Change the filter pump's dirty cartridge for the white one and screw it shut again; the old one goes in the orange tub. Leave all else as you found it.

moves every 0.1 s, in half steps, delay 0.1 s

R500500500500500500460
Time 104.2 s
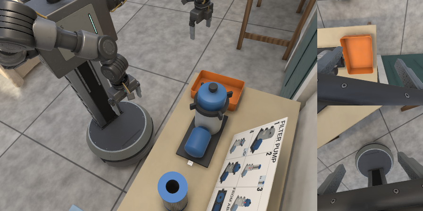C554 R451677382500600500430500428110e407565364 L535663474500600500570500572110e514571529

R492500494500504500460 L498498499500508500500
R482498484500510500460 L498492496500520500500
R462496467500520500462 L498486493500534500500
R442494450500530500500e448500442 L496482492500548500500
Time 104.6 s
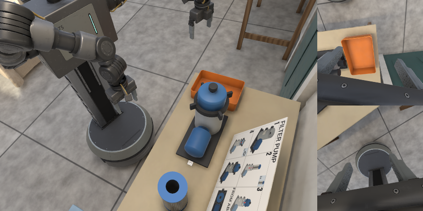C554 R449677381500600500427500432071e406565363 L535662474500600500576500565110e513571528

R424492437500540500500e426516411 L494482491500556500500
R418492430500544500500e412524403 L494480488500556500500
R414492427500546500500e403528409 L495480489500556500500
R414492427500546500500e398524423 L497480490500556500500
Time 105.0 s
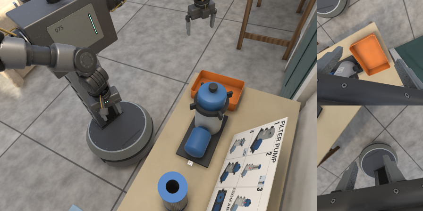C554 R434676367500600500410500455054e392567347 L534658472500600500595500531110e512568527

R416492429500546500500e396526432 L496482492500556500500
R414492427499546502500e392526441 L498482493500556500500
R413492426499546502500e389534446 L496482492500558500500
R413492426499546502500 L496480492501558498500
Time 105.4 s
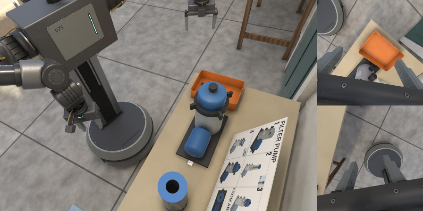C554 R414674350500600500400500491054e363575330 L534654470499600500599500485110e509564525

R414492427500546500500e388534467 L497480490501556498500
R414492427500546500500e387540474 L496482492500556500500
R418492430500544500500e395534485 L496482492499556502500
R422492433499542502500e406522496 L497480490500556500500
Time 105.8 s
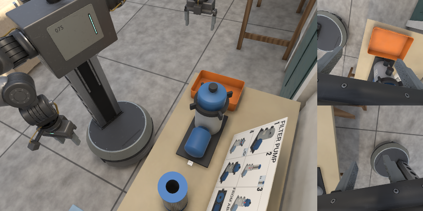C554 R398672337501600500402501520054e345580325 L533651469500600500587500451110e508561523

R437492447499534502500e429516502 L499484492500550500500e495492494
R457496464499524502500e453510503 L499488494500540500500e503506502
R480496480499512502500 L500492497500524500500e506510505
L500498500500510500500
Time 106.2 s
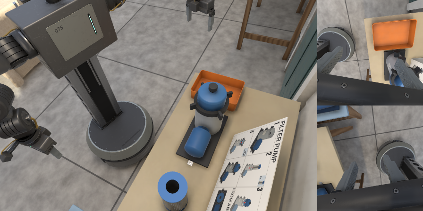C554 R386671327500600500409500541054e329584324 L532647467500600500567500426110e507559522

hold
R500500500500500500500
hold
hold
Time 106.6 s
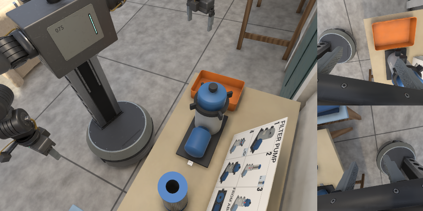C554 R386671327500600500409500542054e328584325 L532647467500600500565500424110e507560522

hold
L502500501
L503498502497504500500
L506496502494508498500
L508494503491512498500
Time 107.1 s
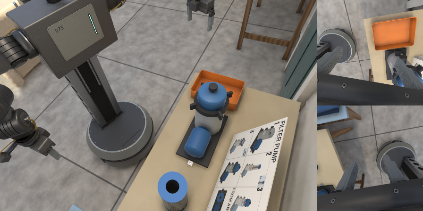C554 R386671327500600500409500542054e328584325 L533647467500600499565500424110e507560523

L509494504487514498500
L512492504485518497500
L512490504482522494500
L513488502479526495500
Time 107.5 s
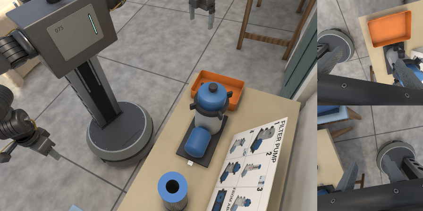C554 R386671327500600500409500542054e328584325 L535646468501600491556492418110e507562529

L513488502476530492500e492524558
L516488502474532488500e491528563
L517486497472536484500e492538568
L516484495469540482500e494548570
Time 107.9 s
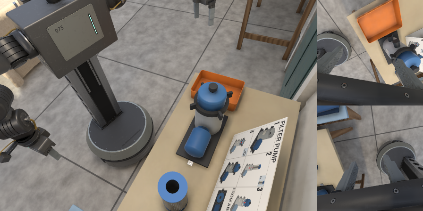C554 R386671327500600500409500542054e328584325 L537643468503597475537475411110e505567541

L516484492467542478500e494558570
L515482486463544473500e493566567
L515480479462546467500
L513476475461544462500
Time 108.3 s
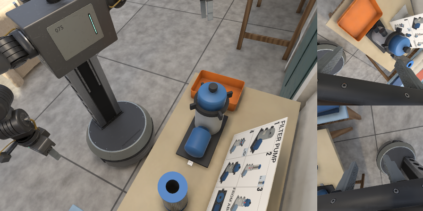C554 R386671327500600500409500542054e328584324 L541640466506587451504450413110e504579555

L512480474460542460500e502600551
L512492474459538465500e505612541
L510506470461532469500e511620523
L504514458462530470500e518632509
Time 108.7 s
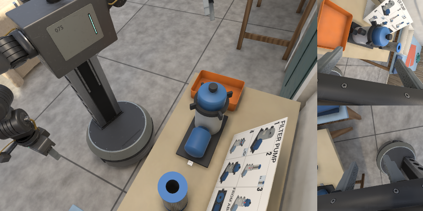C554 R386671327500600500409500541054e328584325 L543636461508567426464433435110e504598566

L495514439462532470500e524628488
L487522423466530475500e532626464
L474538414473528490500e536616444
L458546405480528507500e539602427
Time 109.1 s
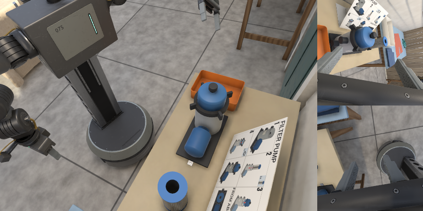C554 R386671327500600500409500542054e328584325 L543640450501544410439429464110e509625564

L444548397487530518500e541580414
L430540389491532518500e542562402
L413528382495536516500e544548386
L400516380496540512500e543532373
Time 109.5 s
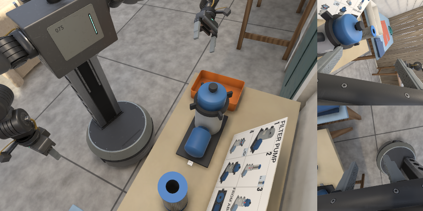C554 R386671327500600500409500542054e328584325 L532649429478533408440421486110e518642546

L390508382500544507500e540510368
L382504387504546501500e536490360
L377500397506546495500e530472358
L376498409510546490500e520456361
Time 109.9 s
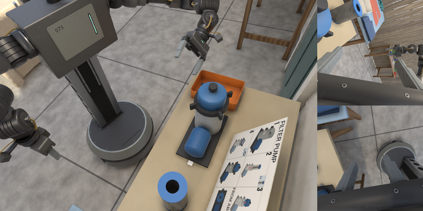C554 R386671327500600500409500542054e328584324 L510652404449531420443418504110e526646519

L378498423513544485500e513436363
L384500438514542481500e504424369
L393504449516540475500e491416374
L407508461517536470500e485406382
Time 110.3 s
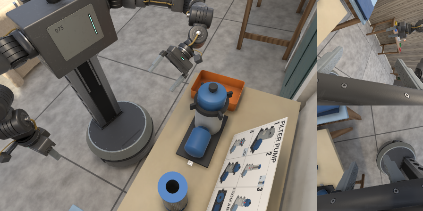C554 R386671327500600500409500542054e328584325 L484652387430542442439422517110e529634490

L422512470518532466500e474398394
L437514481519530464500e462392403
L455514487520526463500e455392412
L473514493518520461500e448396425
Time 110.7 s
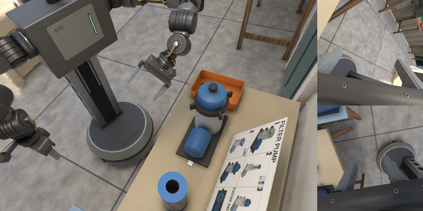C554 R386671327500600500409500542054e328584325 L467654381431564467428435524110e523614468

L488512496517516460500e444402437
L501506498517514460500e438404442
L512502501515510459500
L522496501514508461500e435418460
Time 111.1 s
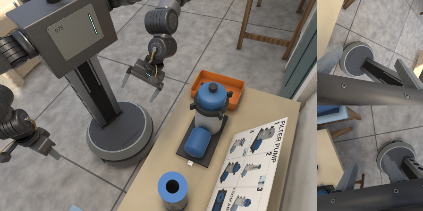C554 R386671327500600500409500542054e328584324 L464657379449584484416454527110e512593454

L528492503513506462500e434422469
L532486501510502465500e436428476
L533484502509500467500e441440479
L533480502507500470500e445448484
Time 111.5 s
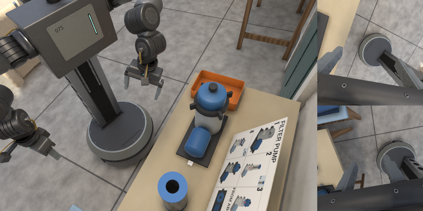C554 R386671327500600500409500542054e328584325 L469655380473596494407475528110e499578447

L530480502506500475500e449456488
L528480503505500476500e455464490
L525482503504498481500e462470492
L520484503503498485500
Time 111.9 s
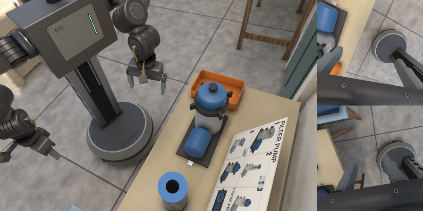C554 R386671327500600500409500542054e328584325 L476651380491600498404492527110e488568444

L513488502503500490500
L509492502500500493500
hold
hold
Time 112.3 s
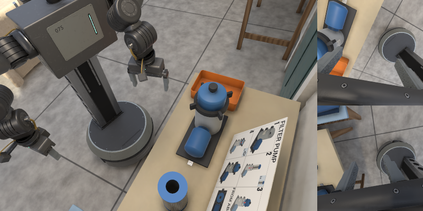C554 R386671327500600500409500542054e328584325 L479649380500600500403500526110e484565443

hold
B500500502
B503500509
B507500522
R504500501 B511500537
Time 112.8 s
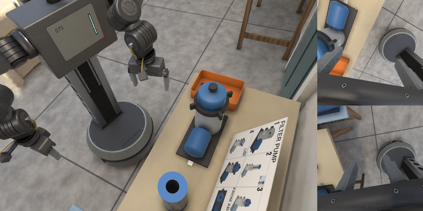C554 R387671327500600500409500541054e329584324 L480648381500600500403500525110e484565444

L509502502 B514501550
R507500500 L508502503 B517501561
B520501569
R503498502 B522501573
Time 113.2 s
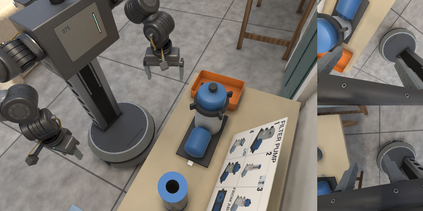C554 R411671326500600500404500528054e354584315 L495648392500600500401500512110e491565455

B523502577
L502500501 B522502578
B522502576
B520501568
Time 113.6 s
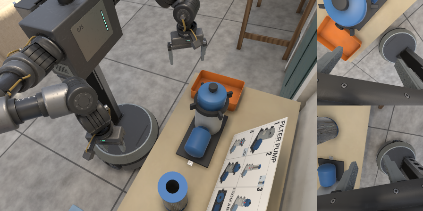C554 R450671331500600500400500506054e396584308 L517648414500600500401500489110e499565475

B518501561
B515501552
B512501540
R497500498 B508501526
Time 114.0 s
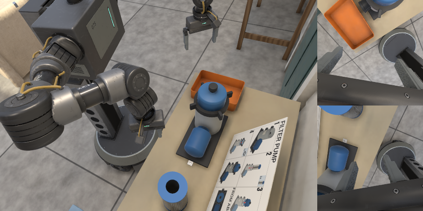C554 R480671342500600500401500488054e431584309 L531648436500600500404500472110e502565492

L497498498
R494500498 L494498495 B503500495
L494498495 B508500479
R497500498 B514500463
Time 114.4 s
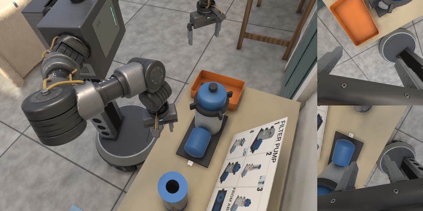C554 R487671345500600500401500484054e439584310 L534648441500600499405500468110e503565496

R504502495 L506504495 B520499449
R504502495 L506504495 B525499436
R498502496 B528499430
R496500499500502500500 L497498498 B530498424
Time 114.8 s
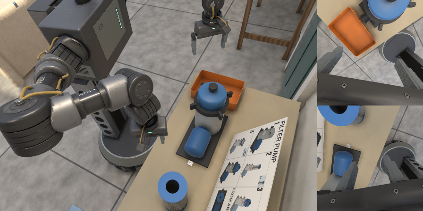C554 R478671332500600500400500497054e426584304 L538649421500600499402500480110e514565480

R496500499 B530498423
B528498427
R500500500 B525498435
B521499447
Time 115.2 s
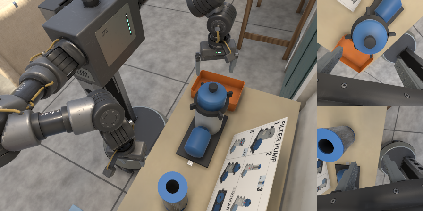C554 R461671315500600500402500519054e405585298 L538649389500600500400500502110e527565451

B516499461
L499498504500500500500 B510500477
R502498504 L501498506
R504498505500498500500 L502498507
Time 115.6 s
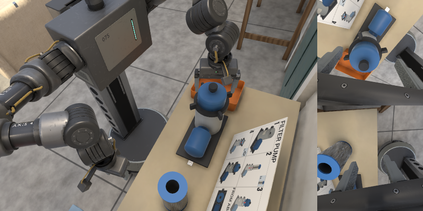C554 R450671307500600500405500531054e392585297 L535649371500600500401500514110e532565434

hold
hold
L498500499
hold
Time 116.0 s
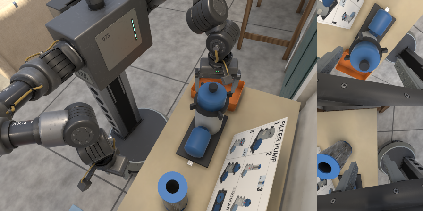C554 R450671307500600500405500530054e392585297 L536648371500600500401500514110e533565434

hold
hold
L500510500503500500460
L501520496506500499460
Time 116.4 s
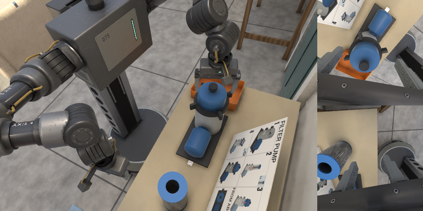C554 R450671307500600500405500530054e393585297 L536648371500600500401500514110e533565434

L500530493506500499460
L502532491506500499460
L500534493506500499460
L502534494507500498460
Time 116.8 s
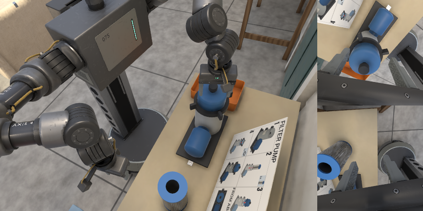C554 R450671307500600500405500530054e393585297 L536654370500600504401500514076e531568430

L501534496507500498460
L500534493507500500460
L500532493507500500467
L500532493507500498500
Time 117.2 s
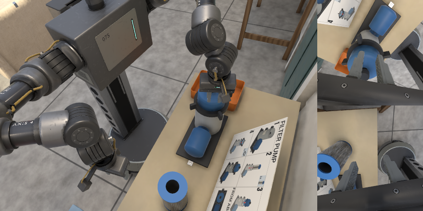C554 R450671307500600500405500530054e393585297 L536661369501600509401500514018e529573424

L500534493507500498500
L501534496506500499500
L501534496504500501500
L501538496506500499500
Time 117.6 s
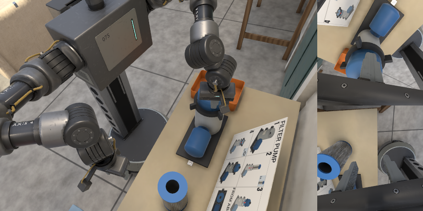C554 R450671307500600500405500530054e393585297 L536668367502599514401500514000e527579419

L501550498e505546479
L502560501503500500500
L502568504
L502568504
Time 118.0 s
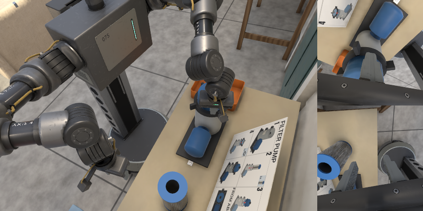C554 R450671307500600500405500530054e393585297 L536678367502599517401499514000e527587415

L499558504
L499542504
L500522503
Le506512499
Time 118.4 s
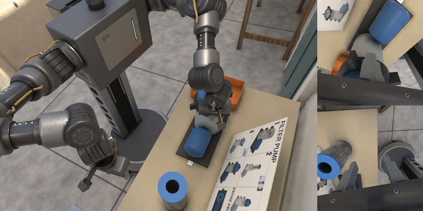C554 R450671307500600500405500530054e393585297 L536690367502598517401499514000e530595413

hold
hold
L514498501500500503500
L530498500501500506500
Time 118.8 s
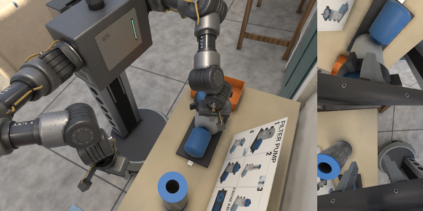C554 R450671307500600500405500530054e393584297 L536691367502598517401499514000e530596413

L545500503498498509500
L553500509497498510500
L562500521496498512500e537516524
L571500532493498512500e552516538
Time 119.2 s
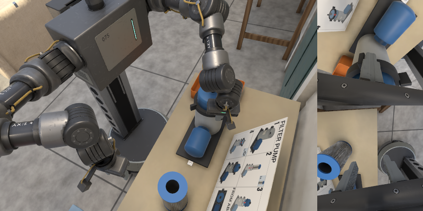C554 R450671307500600500405500530054e393584297 L544691368496598517401494513000e533598415

L575500553488498513500
L574500574483500513500
L556500593480500510500
L534498606478498506500
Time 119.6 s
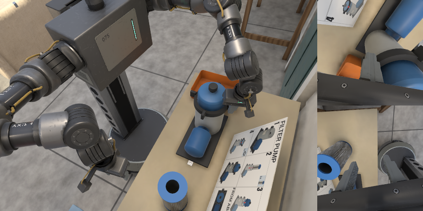C554 R450671307500600500405500530054e393585297 L558691378486599510402485513000e548599428

L504496610476498502500
L478496608478498496500
L452496596482498491500
L431496584482498487500
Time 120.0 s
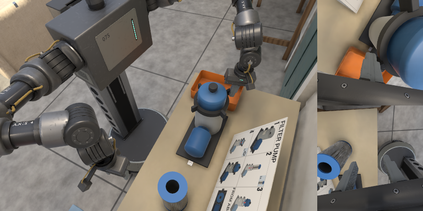C554 R450671307500600500405500530054e393585297 L561691400485599493402486514000e565596461

L411498564487498483500e508488563
L399500543493498480500e494480501
L392500515498500479500e480470436
L390500491503500480500e461470380
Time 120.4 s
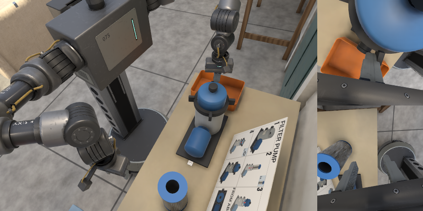C554 R450671307500600500405500530054e393585297 L544690413498598483401500513000e568594475

L397498464510498480500
L409498441515498483500
L427498420518498486500
L446500408520498490500
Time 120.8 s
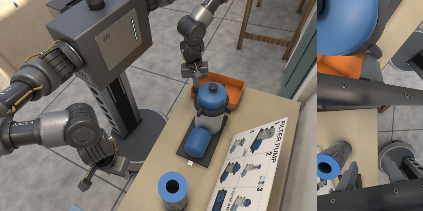C554 R450671307500600500405500530054e393585297 L523690407512598488402514513000e556588446

L473500398522498494500
L498500394522498501500e428506422
L524498396522498507500e444512441
L549498402519498511500e454520451
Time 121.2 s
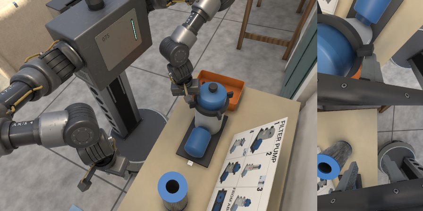C554 R450671307500600500405500530054e393585297 L517690387517598503402516513000e538588423

L572498419514498515500e472528464
L591498437510498517500
L604498462506498519500
L609500486502500521500
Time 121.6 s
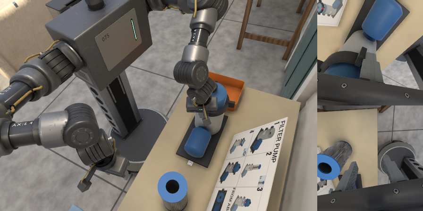C554 R450671307500600500405500530054e393584297 L530690370507598516401504514000e531593415

L609498513495498521500
L602500537490498520500e570518554
L590500563485498517500e593504586
L576500583482498514500e605496614
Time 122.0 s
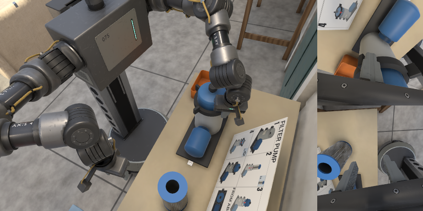C554 R450671307500600500405500530054e393585297 L551689371491599515401489513000e538598419

L551498597478498509500e607482645
L525498605478498506500e595484661
L497496609477498501500
L470496605478498493500
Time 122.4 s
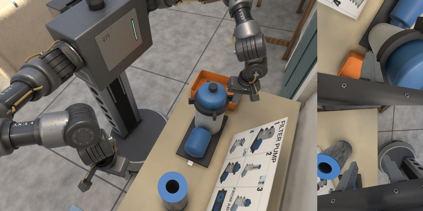C554 R450671307500600500405500530054e393585297 L562690390483599501402483513000e559596446

L446496594479498487500
L425498579483498485500
L409498557490498483500
L397498536494500481500e492480487
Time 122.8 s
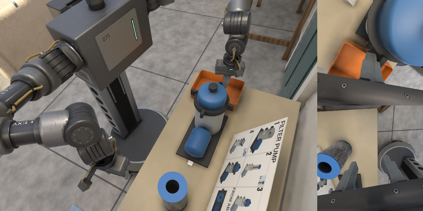C554 R450671307500600500405500530054e392585297 L553689409491599485401493514000e568595475

L395498508500500480500e477470423
L401500490504498481500e464466384
L423500480505498486500
L453500483504500491500
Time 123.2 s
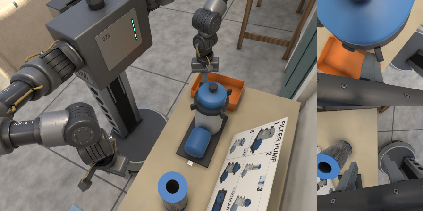C554 R450671307500600500405500530054e393585297 L532689413506598483401508513000e564590463

L479500492
hold
hold
L500500500
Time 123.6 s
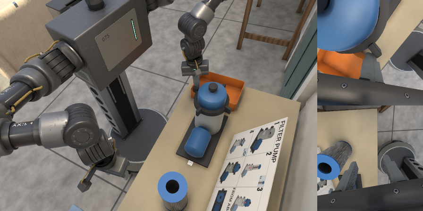C554 R450671307500600500405500530054e393585297 L526689411510598485402512513000e559588453

hold
hold
L498500499
hold
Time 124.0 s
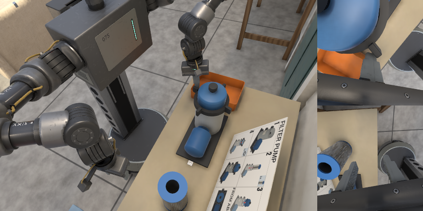C554 R450671307500600500405500530054e393585297 L526689410510598485402512513000e560588453

hold
hold
L503484502
L506466505503500500540
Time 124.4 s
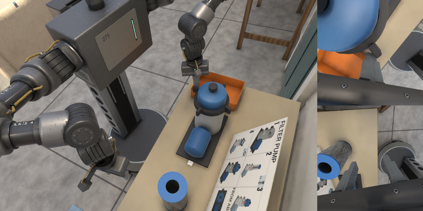C554 R450671307500600500405500530054e393585297 L526689410510598485402512513000e559588453

L509436502506500502540
L510416493510500507540
L511402478515500511540
L514404468516500512529e465438507
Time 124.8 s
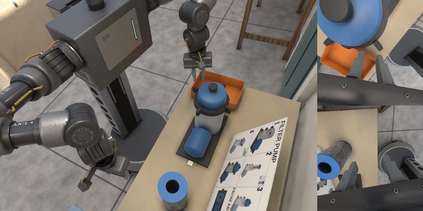C554 R450671307500600500405500530054e393585297 L528675410507599490401508513032e558579458

L524420451516500509500
L536444437512500507500
L544478430506500505500
L546508434
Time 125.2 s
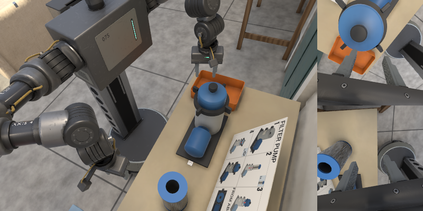C554 R450671307500600500405500530054e393585297 L533660399500600500401501514054e551570456

L533536455
L517548477
L506548492
L501538498
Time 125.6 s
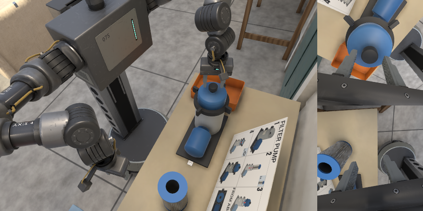C554 R450671307500600500405500530054e393585297 L539667391500600500401500514054e551575448

L500524500
hold
hold
L499498502500500500460
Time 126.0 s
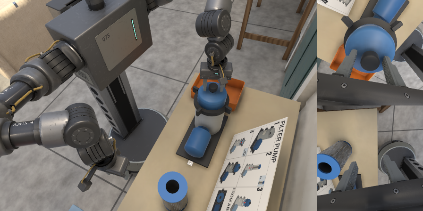C554 R450671307500600500405500530054e393585297 L539671390500600500401500514054e552578447

L500498503500500500460
L502500501500500500460
L500500500500500500460
L500500500500500500464
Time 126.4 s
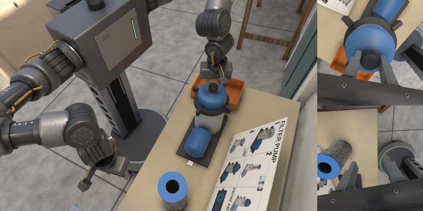C554 R450671307500600500405500530054e393585297 L539671391500600500401500514035e552578447

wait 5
L502500501
hold
hold
hold
L499486502
L499468502
L500446500
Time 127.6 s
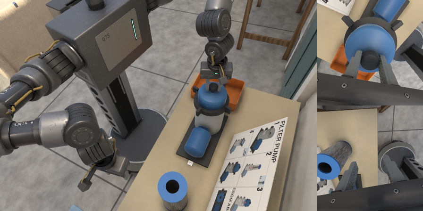C554 R450671307500600500405500530054e393585297 L539670391500600500401500514035e552578447

L502434501e479454515
L512426504
L530432510
L561454518
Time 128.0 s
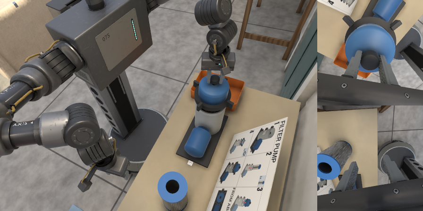C554 R450671307500600500405500530054e393584297 L540658391500600500401500514035e549569451

L588476525
L602498530
L605514530
L602528530
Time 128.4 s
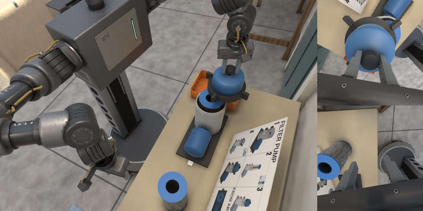C554 R450671307500600500405500530054e393584297 L556652396500600500401500514035e550568457

L598536529
L593544529
L593552526
L588560525e528558496
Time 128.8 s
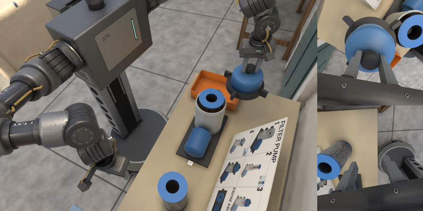C554 R450671307500600500405500530054e393584297 L577659402500600500401500514035e555574459

L584568524e529566494
L575576523e529574491
L572582520e523576485
L563588519e520582483
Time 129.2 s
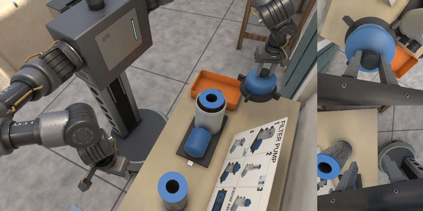C554 R450671307500600500405500530054e393584297 L594673406500600500401500514035e561587457

L555592516e515584479
L545598513e511590475
L537604510e506594475
L525606506e499596474
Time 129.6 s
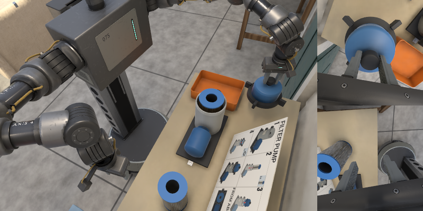C554 R450671307500600500405500530054e393584297 L606692410499600500401499514035e564605453

L516606505e493594472
L507588500
L501568498
L498544499
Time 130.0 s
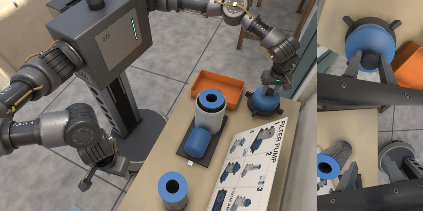C554 R450671307500600500405500530054e393584297 L611713412500600500401500514035e563623448

L498530499
L498514499
hold
hold
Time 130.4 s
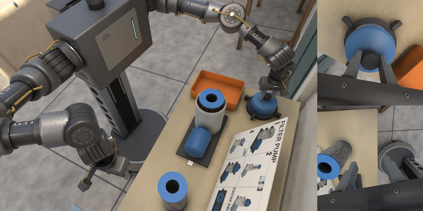C554 R450671307500600500405500530054e393584297 L611720411500600500401500514035e562629446

L500500500500500500519
hold
hold
hold
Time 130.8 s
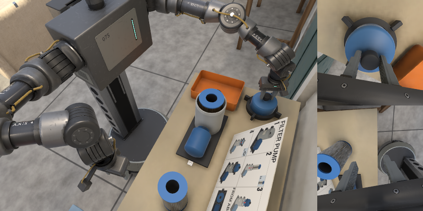C554 R450671307500600500405500530054e393584297 L611720411500600500401500514044e562629446

L500496500
L500482500
L497464500
L491436498
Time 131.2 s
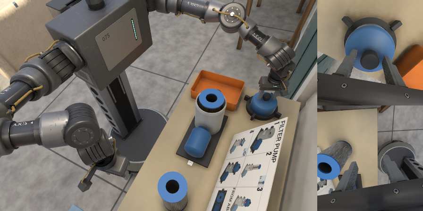C554 R450671307500600500405500530054e393584297 L611719411500600500401500514054e562628446

L482416494
L461408486
L437414478
L420420474
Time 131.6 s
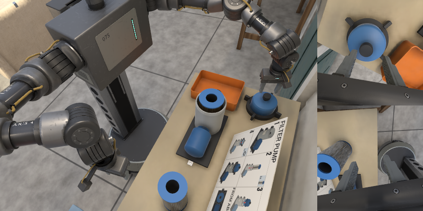C554 R450671307500600500405500530054e393584297 L607704410500600500401500514054e565615452

L412428471
L406436469e493442510
L405444467e485438497
L402446465e480436490
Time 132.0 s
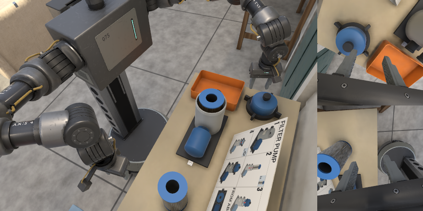C554 R450671307500600500405500530054e393584297 L590688404501600500401501514054e566602458

L399450466e480452483
L397456464e475450477
L397464464e472456470
L397474464e473468465
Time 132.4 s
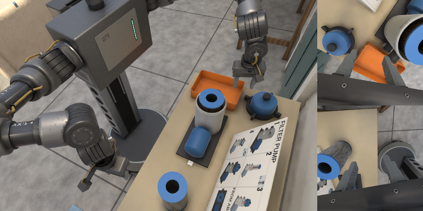C554 R450671307500600500405500530054e393585297 L569678397501600500401501514054e561590455

L403484466
L432500475
L462514487
L484516495
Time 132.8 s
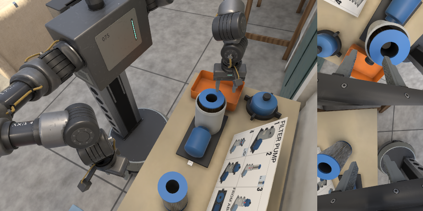C554 R450671307500600500405500530054e393584297 L550674390501600500401501514054e557586448

hold
hold
hold
L500514500
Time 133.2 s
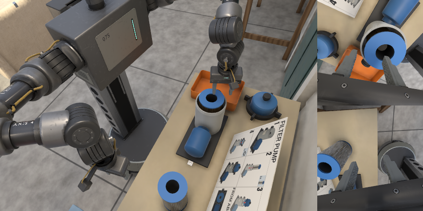C554 R450671307500600500405500530054e393584297 L549676390500600500401500514054e556587447

L500532500
L500548500
L501552498
L500550500
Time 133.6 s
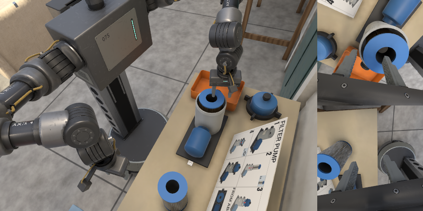C554 R450671307500600500405500530054e393584297 L548682389500600500401500514054e557591446

L500538500
L500520500
hold
hold
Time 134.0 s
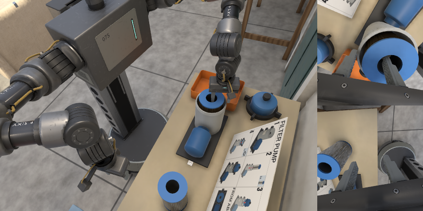C554 R450671307500600500405500530054e393584297 L548690389500600500401500514054e558596445

L499500502500500500460
L499500502500500500460
L500500500500500500460
L500498500500500500460
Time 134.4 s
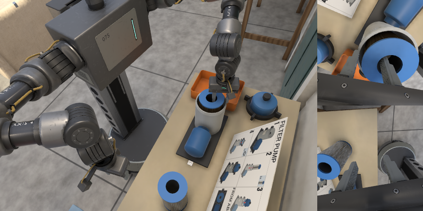C554 R450671307500600500405500530054e393584297 L548690389500600500401500514037e558596445

L500498500500500500469
hold
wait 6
L500482500
L500462500
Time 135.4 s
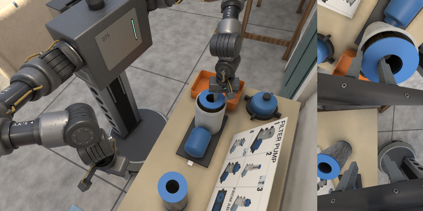C554 R450671307500600500405500530054e393584297 L548690389500600500401500514030e558596445

L500436500
L500416500
L500406500e481434516
L500404500e471420516
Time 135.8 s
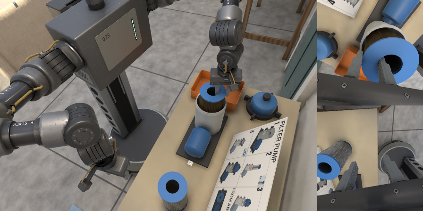C554 R450671307500600500405500530054e393584297 L548676389500600500401500514030e557589447

L500396500e464416516
L498390499e462420514
L498388499e454418516
L500388503e451422516
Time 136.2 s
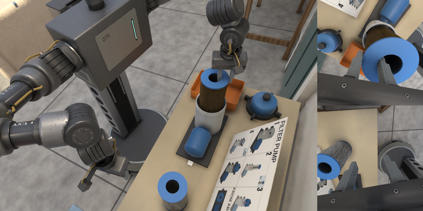C554 R450671307500600500405500530054e393585297 L548655389500600500401500514030e550573450

L507402518e463438527
L511418535e470444540
L524442565e486450567
L534466589e506466586
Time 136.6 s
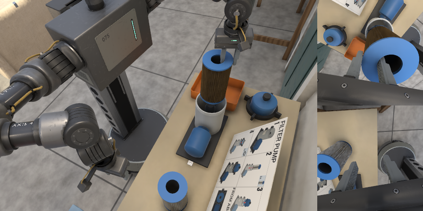C554 R450671307500600500405500530054e393585297 L550636394500600500401500514030e542559455

L539494603e523490597
L539514606e531506597
L538536600e535518590
L533548591e536528583
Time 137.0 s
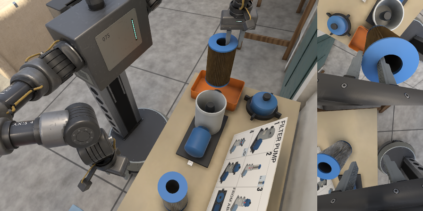C554 R450671307500600500405500530054e393585297 L558636415500600500401500514030e546555474

L529564583e541544572
L527576575
L524588562
L518596550
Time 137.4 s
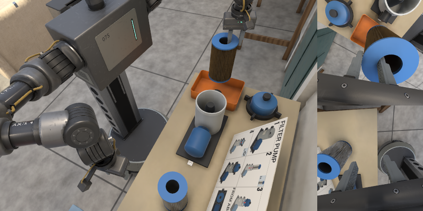C554 R450671307500600500405500530054e393585297 L564650431501600500401501514030e554564490

L511600535
L506596522e539572511
L502576511e532564504
L501548506e519540501
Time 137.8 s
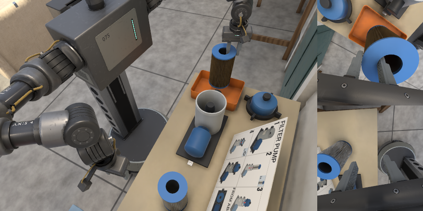C554 R450671307500600500405500530054e393585297 L567671438500600500401500514030e562577495

L499522502e507516498
hold
hold
hold
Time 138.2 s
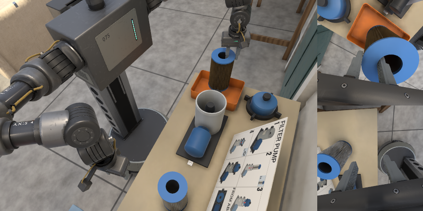C554 R450671307500600500405500530054e393585297 L567675438500600500401500514030e565582495

L500512500
L500530500
L500556500
L500574500e523562492
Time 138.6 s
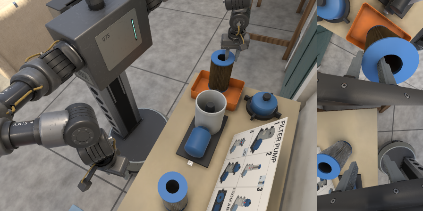C554 R450671307500600500405500530054e393585297 L567680438500600500401500514030e565584494

L499574502
L499562502
L500540500
L497526500
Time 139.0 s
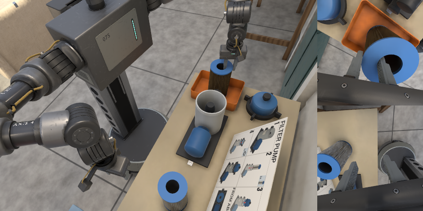C554 R450671307500600500405500530054e393584297 L567694438500600500401500514030e569595492

L497510500
hold
hold
R510488500 L500500500500500500524
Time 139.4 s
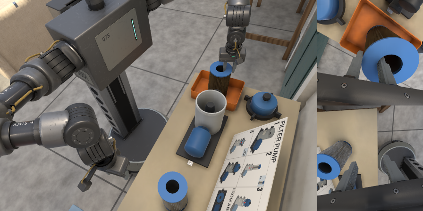C554 R450671307500600500405500530054e393585297 L567696438500600500401500514030e570598492

R527478497 L500496500
R562480493 L500484500
R593492491 L502470501
R613510491 L507454498
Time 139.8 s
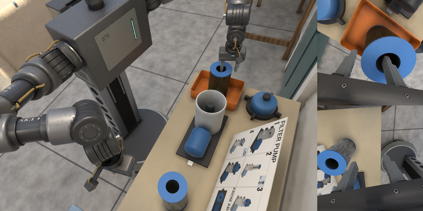C554 R459668306500600500405500530054e398582298 L566694438501600500401501514054e570597492

R613530491 L516446492
R598554492e603524511 L539454474
R578568492e586534508 L562472459
R549564494 L582492446
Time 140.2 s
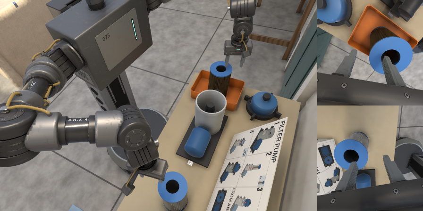C554 R480675305499600500405499530054e421584300 L572685435500600500401500514054e568592492

R522550497 L591510443
R506528499 L590522445
L589530446
L586540447
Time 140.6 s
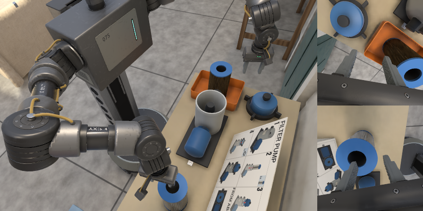C554 R485684304500600500405500530054e429589300 L591687423499600500401499514054e568594478

L584552450
L576564454e489582407
L563572462e483594411
L537564477e483576435
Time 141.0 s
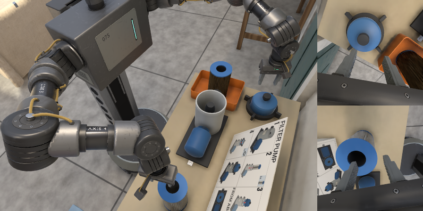C554 R485684304500600500405500530054e429590300 L607698413499600500401499514054e566606458

L517546490
L506522499
hold
hold
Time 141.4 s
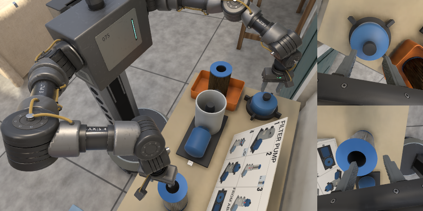C554 R485684304500600500405500530054e429590300 L610706411500600500401500514054e564617449

hold
hold
L500500500
R499506502
R499522504
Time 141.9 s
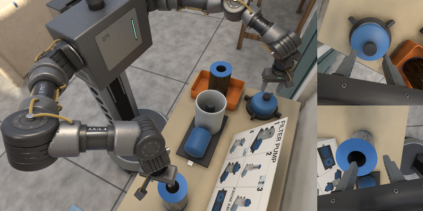C554 R485684304500600500405500530054e429590300 L611706411500600500401500514054e564617449

R499538504
R499552504e507540490
R499554504e502548487
R499546502500502500500e504542491
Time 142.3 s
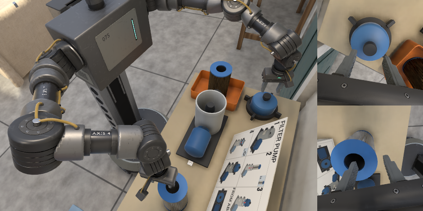C554 R485691305500600500405500530054e430594299 L611706411500600500401500514054e564617449

R500528500
hold
hold
hold
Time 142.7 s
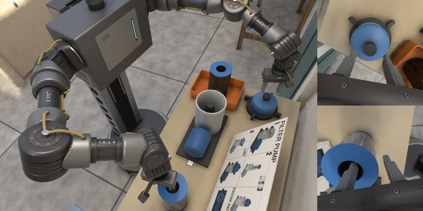C554 R485698305500600500405500531054e431600298 L611706411500600500401500514054e564617449

R500500500500500500460
R500500500500500500460
R500500500500500500460
R499500502500500500461
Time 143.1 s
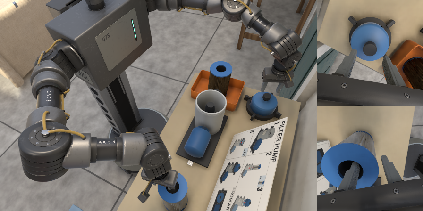C554 R485698305500600500405500531040e431600298 L611706411500600500401500514054e564617449

hold
hold
R500500500
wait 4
R500482500
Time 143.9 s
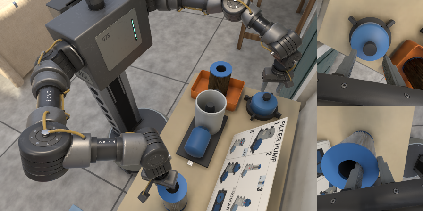C554 R485698305500600500405500531030e431600298 L611706411500600500401500514054e564617449

R500462500
R505430506
R507406518
R519396539
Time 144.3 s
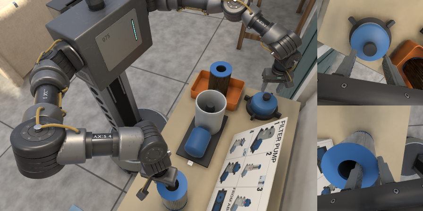C554 R485688306500600500405500531030e430596299 L611706411500600500401500514054e564617449

R529404558
R538416573e533442536
R543424581e541430550
R545430588e543432556
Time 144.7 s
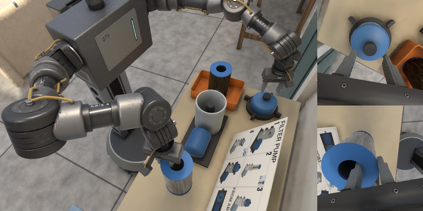C554 R491669318499600500405499531030e433584304 L611706411500600500401500514054e564617449

R544434589e544446555
R545440590e545460553
R547444591e547462557
R549450593e545452570
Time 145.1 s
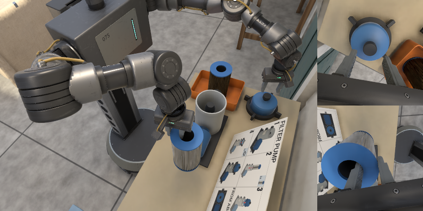C554 R501656336499600500405500531030e442572316 L611706411500600500401500514054e564617449

R549452595e545454578
R551452597e546464576
R550456598e547476574
R550460598
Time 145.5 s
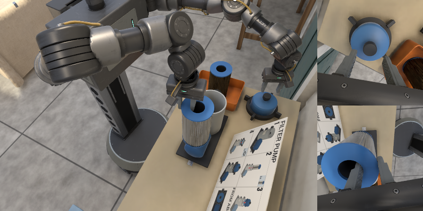C554 R511646356499600500405499531030e453564331 L611706411500600500401500514054e564617449

R550464598
R551470599
R552476602
R551488599
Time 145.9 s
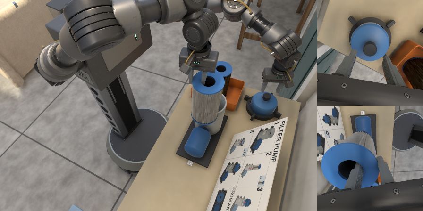C554 R522640377499600500405499531030e463560349 L611706411500600500401500514054e564617449

R547500591
R531516562
R516524532
R506518509
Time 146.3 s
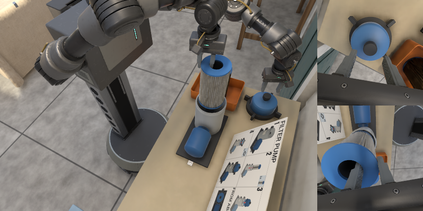C554 R530641393499600500405499531030e472562366 L611706411500600500401500514054e564617449

R500506500
hold
hold
hold
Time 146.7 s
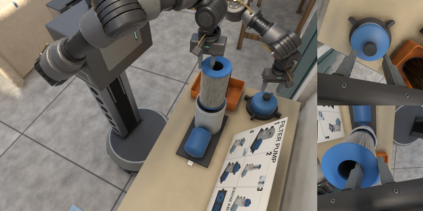C554 R530643393500600500405500531030e473564366 L611706411500600500401500514054e564617449

hold
R500516497
R498534499
R498552499
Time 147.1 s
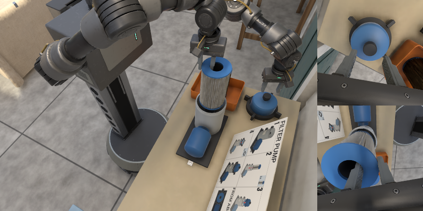C554 R530645393500600500405500531030e473565366 L611706411500600500401500514054e564617449

R500562500
R500570500
R498574499
R498584499
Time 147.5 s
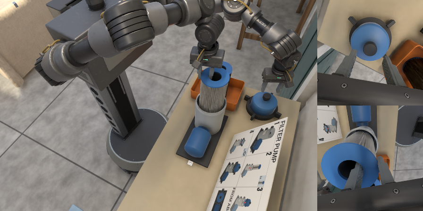C554 R530658393500600500405500531030e477572362 L611706411500600500401500514054e564617449

R500592500
R500598500
R500598500
R499578502
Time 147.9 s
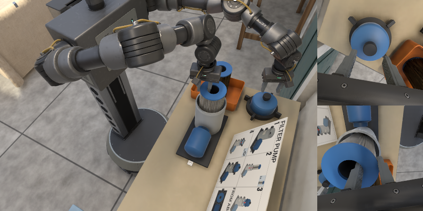C554 R530678393499600500405499531030e482584359 L611706411500600500401500514054e564617449

R499554502
R498536499
R498524499
R500512500
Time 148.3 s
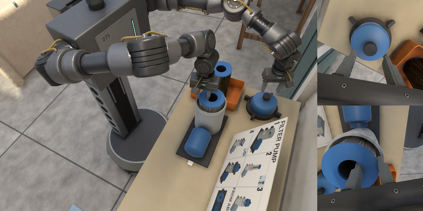C554 R530689393500600500405500531030e486593359 L611706411500600500401500514054e564617449

R500502500
hold
hold
R500500500500500500524 L500516500
R500498500 L500534500
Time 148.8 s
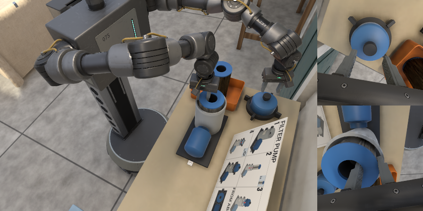C554 R530690393500600500405500531030e486594359 L611706411500600500401500514054e564617449

R500484500 L499552502
R498468499 L502558501
R495448494 L500552503
R485438487 L500538500500498500460
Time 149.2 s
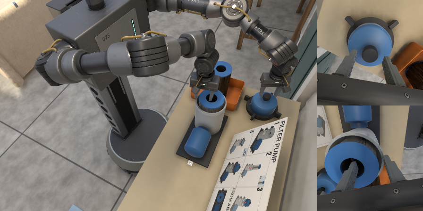C554 R530687393500600500405500531054e485591359 L611715411500600500401500514054e563624447

R464438464 L498520499500500500460
R447448441 L498508499500500500460
R432460423 L500500500498500499460
R426470418 L500500500500500500465
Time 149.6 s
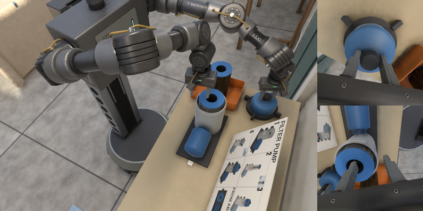C554 R524675387500600500405500531054e478582350 L611721411500600500401500514035e562629446

R424478417e431468418 L500500500500500500500
R425482420
R424486417
R424488417500498500500
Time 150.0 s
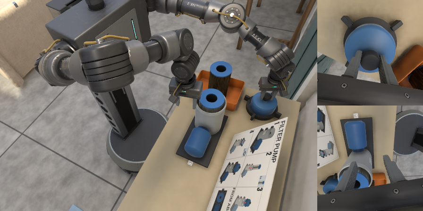C554 R509670370500600500405500531054e465576333 L611721411500600500401500514035e562629446

R423492416
R423492416
R424494417
R424494417e409496445
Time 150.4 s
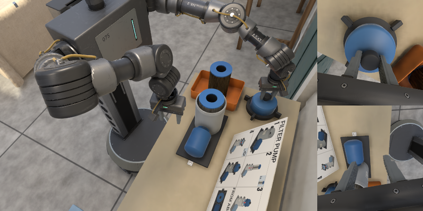C554 R493668353501600500405501530054e447574318 L611721411500600500401500514035e562629446

R424498417e407500451
R424498417e401504455
R424500417
R424502417
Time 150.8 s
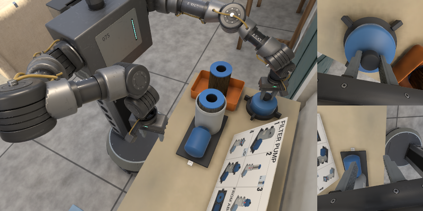C554 R477667336501600500405501530054e427575307 L611721411500600500401500513035e562629446

R426504418
R424506417
R427508420e407522481
R430512426
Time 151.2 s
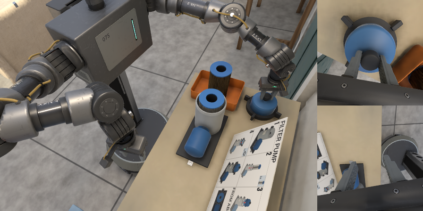C554 R462668319501600500405501530054e406580300 L611721411500600500401500513035e562629446

R449514445
R469514465
R487510483
hold
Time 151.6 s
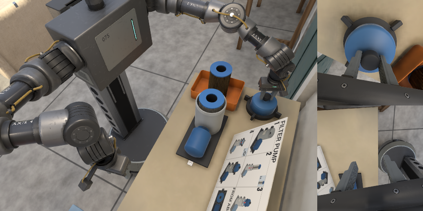C554 R451671307501600501405501530054e393584297 L610721411500600500401500513035e562629446

hold
hold
hold
hold
hold
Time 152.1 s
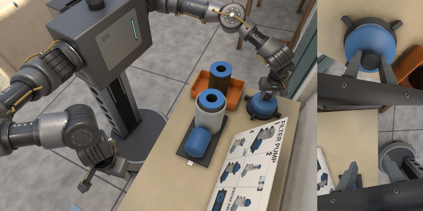C554 R450671306500600500405500530054e392585297 L611721411500600500401500513035e562629446

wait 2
L500486500
L500466500
L501432498
L495406496
L489388492
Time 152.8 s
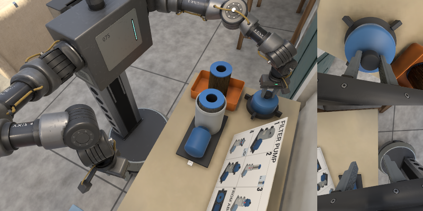C554 R451671306500600500405500530054e392585297 L611715411500600500401500514035e563624448

L481386486
L472390477
L465394470
L456402462
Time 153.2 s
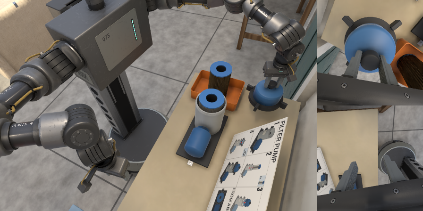C554 R450671306500600500405500530054e392585297 L607692408500600500401500514035e564607451

L448406457
L440412453e473434485
L434420454e469430485
L426426456e468432489
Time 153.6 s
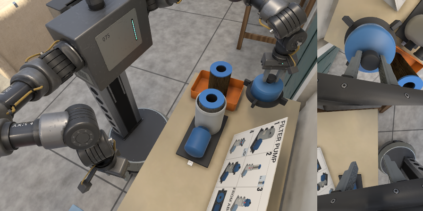C554 R450671306500600500405500530054e392585297 L597673400500600500401500513035e559593449

L419432458e467436491
L411440462e470442498
L405448470e473446503
L398456480e473446510
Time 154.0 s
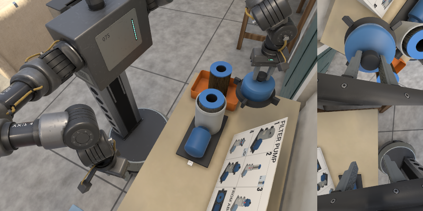C554 R450671306500600500405500530054e392585297 L581659391500600500401500513035e553580447

L394464489e478452513
L390476498e487466518
L390486504e495480516
L394506509e500492510
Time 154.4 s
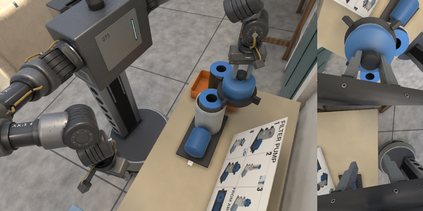C554 R450671306500600500405500530054e392585297 L559652388500600500401500513035e549571449

L406520513
L436530510
L468530506
L490520503
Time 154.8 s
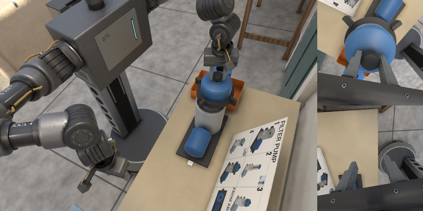C554 R450671306500600500405500530054e392585297 L540655391500600500401500513035e549570450

L499508502
L500500500
hold
L498500499
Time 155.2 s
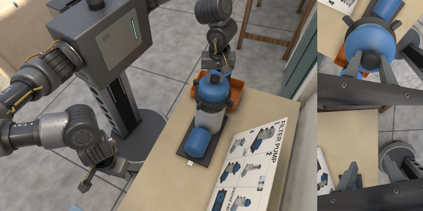C554 R450671306500600500405500530054e392585297 L539658391500600500401500513035e550572450

L500512500
L499526502
L499538502
L499544502
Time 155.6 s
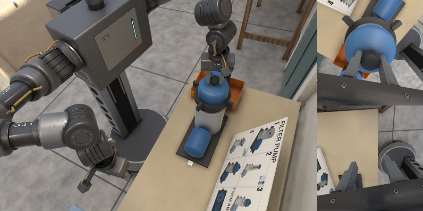C554 R450671306500600500405500530054e392585297 L539661391500600500401500514035e551574449

L499538502
L499528502
L500520500
L500516500
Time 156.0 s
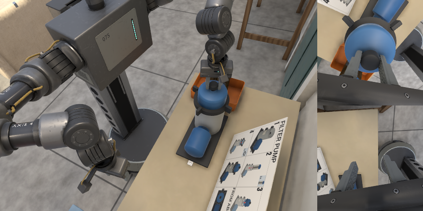C554 R450671306500600500405500530054e392585297 L539669391500600500401500513035e553579448

L499510502
hold
hold
hold
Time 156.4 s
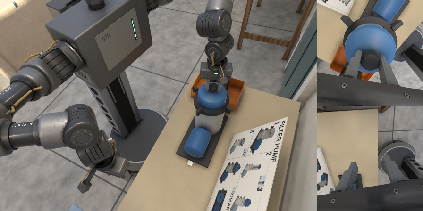C554 R450671306500600500405500530054e392585297 L539671391500600500401500513035e554581447

L500502500500500500511
hold
hold
hold
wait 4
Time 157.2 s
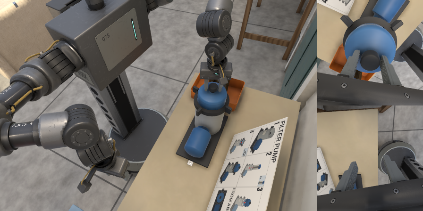C554 R450671306500600500405500530054e392585297 L539672391500600500401500513046e554581447

L500492500
L500478500
L498460499500500500460
L498446496500500500460
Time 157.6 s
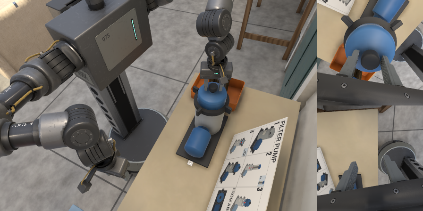C554 R450671306500600500405500530054e392585297 L539670391500600500401500513046e553580448

L493450482501500498460
L486468462504500498500
L477488441507500498468e446488431
L472498427510500497500e427486414
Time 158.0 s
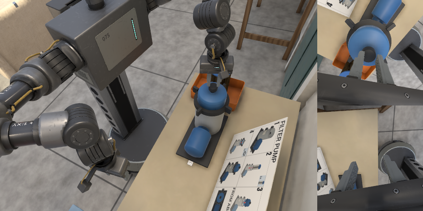C554 R450671307500600500405500530054e392585297 L538661387500600501401500513017e549574445

L471506424511500495500e419492411
L473514428509500494500
L479532445509500494500
L488556466508500496500
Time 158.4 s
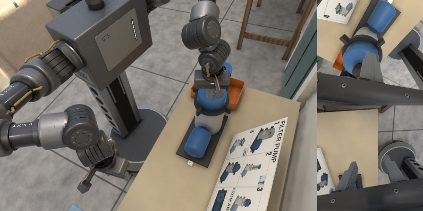C554 R450671306500600500405500530054e392585297 L532662372503600508401502514000e533574427

L498572486507500498500
L503576500507500498500
L502574507505500496500
L501570508504500498500
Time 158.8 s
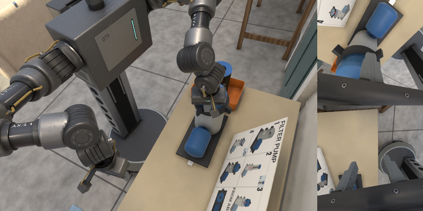C554 R450671306500600500405500530054e392585297 L530675368505599514401503514000e528584417

L499560504
L502548501
L502530501
L500514500
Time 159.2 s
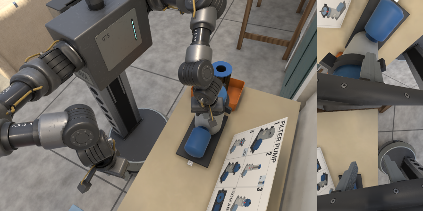C554 R450671306500600500405500530054e392585297 L531688368506598516401504514000e530593414

hold
hold
hold
L487498508498500496500
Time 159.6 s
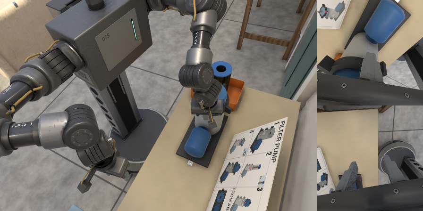C554 R450671306500600500405500530054e392585297 L530689368506599516401504514000e530593414

L473500517498502493500
L454500533493502490500
L442500552489502487500
L443498575485502489500
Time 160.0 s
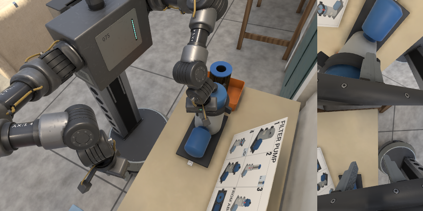C554 R450671306500600500405500530054e392585297 L525690372511599514401509514000e531591416

L454500593482502491500
L476500604478502496500
L497502609479502502500
L525502605480502507500
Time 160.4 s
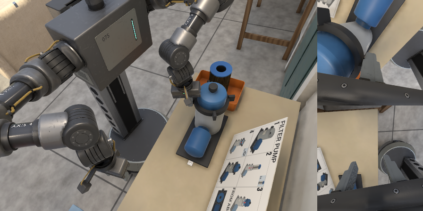C554 R450671306500600500405500530054e392585297 L516689389518598500403518514000e540587425

L548502597482502511500
L571502582485502517500
L588502567489502519500
L601502542495500521500
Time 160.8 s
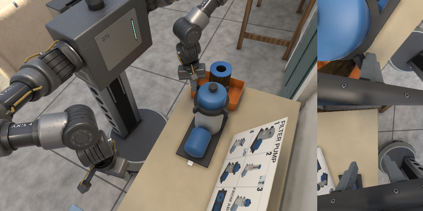C554 R450671306500600500405500530054e392585297 L525690408511598486402512513000e559589450

L607502516499500522500
L607500486503502522500e518520567
L598500460507502520500
L587500435513502517500
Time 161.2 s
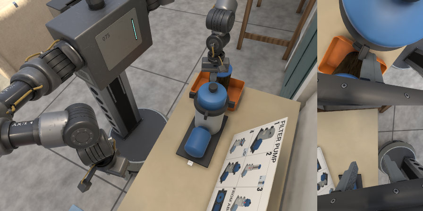C554 R450671307500600500405500530054e392585297 L546690413495599484401497514000e568596476

L572502419517502515500
L550502405520502510500
L527500396522502504500
L498500392522502497500
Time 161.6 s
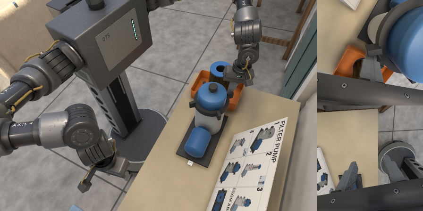C554 R450671306500600500405500530054e392585297 L561690398483598495402484514000e565598458

L474500394522500491500
L448500405519500487500
L427500417516502482500
L411502439513502479500
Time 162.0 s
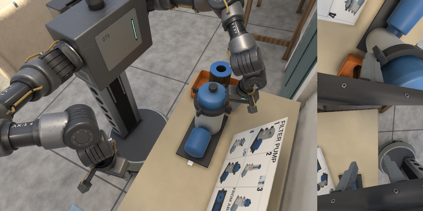C554 R450671306500600500405500530054e392585297 L557690376486598511402485513000e546601426

L401502462507502478500
L395500490502502477500
L396500513497502478500
L403500541491502478500e511470518
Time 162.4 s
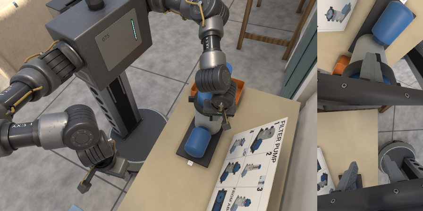C554 R450671306500600500405500530054e392585297 L537691368502599517401499514000e533599414

L413498561486502482500e517458527
L430498582482502487500e524454538
L449500597482502491500e537466544
L474502607480502497500e555480560
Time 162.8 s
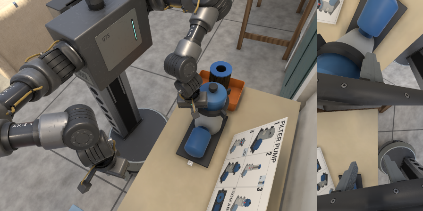C554 R450671306500600500405500530054e392585297 L519691379516598508402515515000e536592419

L500502609479500502500
L528502604480500507500
L551502597482502511500
L571502582485502517500e603532660
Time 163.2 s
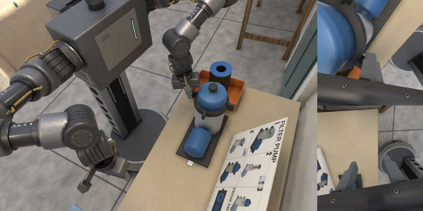C554 R450671306500600500405500530054e392585297 L518691400516598492402517513000e549589434

L589502565490502520500
L598502539493502522500
L600502516497502520500
L581502497500502517500
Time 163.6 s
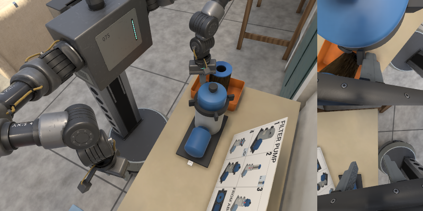C554 R450671306500600500405500530054e392585297 L535691413503598483401505513000e567596468

L558500488503502512500
L545500483504500508500
L540500482505500506500
L535500483504500505500
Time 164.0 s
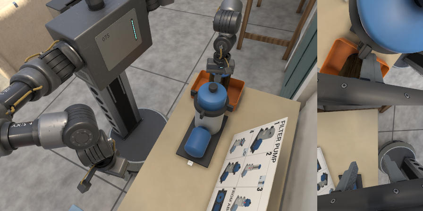C554 R450671306500600500405500530054e392585297 L548691412492598484401494515000e570600478

L531500485503498502500
L522500491503498500500
hold
hold
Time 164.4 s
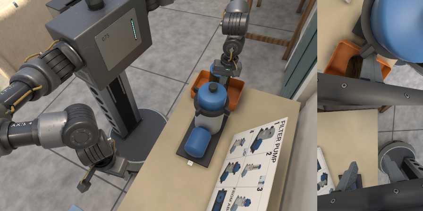C554 R450671306501600500405501530054e392585297 L552691409488598487402490515000e569600475

L514500495500498497500
hold
hold
L505496504498498493500e498486506
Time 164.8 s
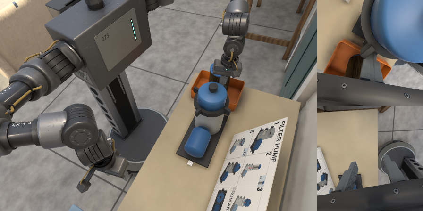C554 R450671306501600500405501530054e392585297 L552691409487598487402489515000e569600475

L496490512496496492500
L486476519497496490500
L479460522502498491500
L484434515509500492500
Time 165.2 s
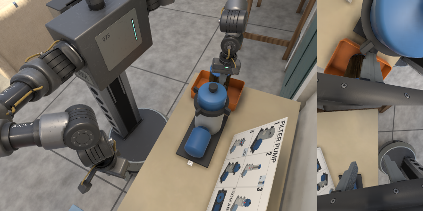C554 R451671306500600500405500530054e392585297 L552689411491598485401493514000e569598478

L492412507513500492540
L501400506516500492540
L506396509516500492540e462416487
L509394519514500495540e456408502
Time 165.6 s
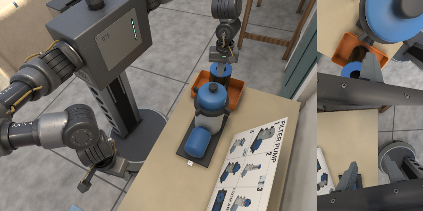C554 R450671306500600500405500530054e392585297 L550673414497600492401498514005e565585476

L513394529510500497540e453408520
L516400539507500498540e453414537
L518414543503500500540e457430545
L517436535502500501540e469454539
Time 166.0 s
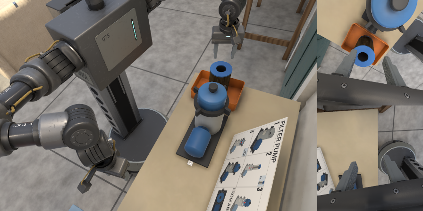C554 R450671306500600500405500530054e392585297 L552651419500600499401500514062e556567480

L512458524500500500533
L507482510
L503494502
hold
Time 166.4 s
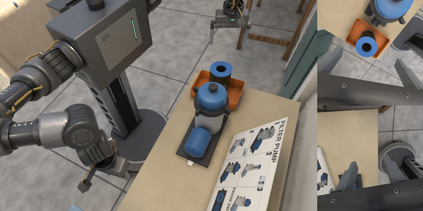C554 R450671306500600500405500530054e392585297 L555642425500600499401500514110e551560487

hold
hold
hold
hold
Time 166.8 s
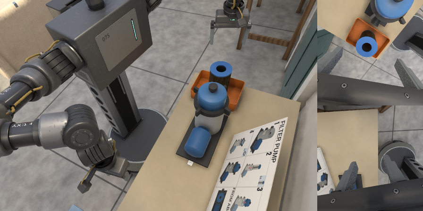C554 R450671306500600500405500530054e392585297 L555642425500600499401500514110e552560487

hold
hold
hold
hold
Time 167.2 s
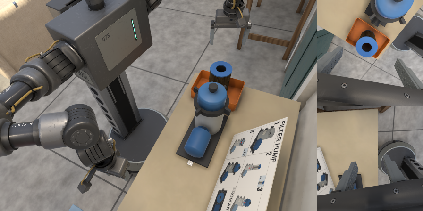C554 R450671306500600500405500530054e392585297 L555642424500600499401500514110e552560487

hold
hold
hold
hold
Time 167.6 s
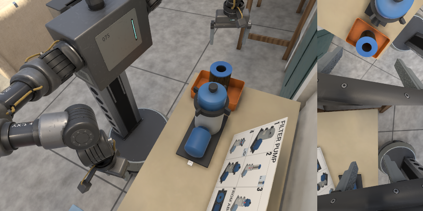C554 R450671306500600500405500530054e392585297 L555642424500600499401500514110e552560487

done
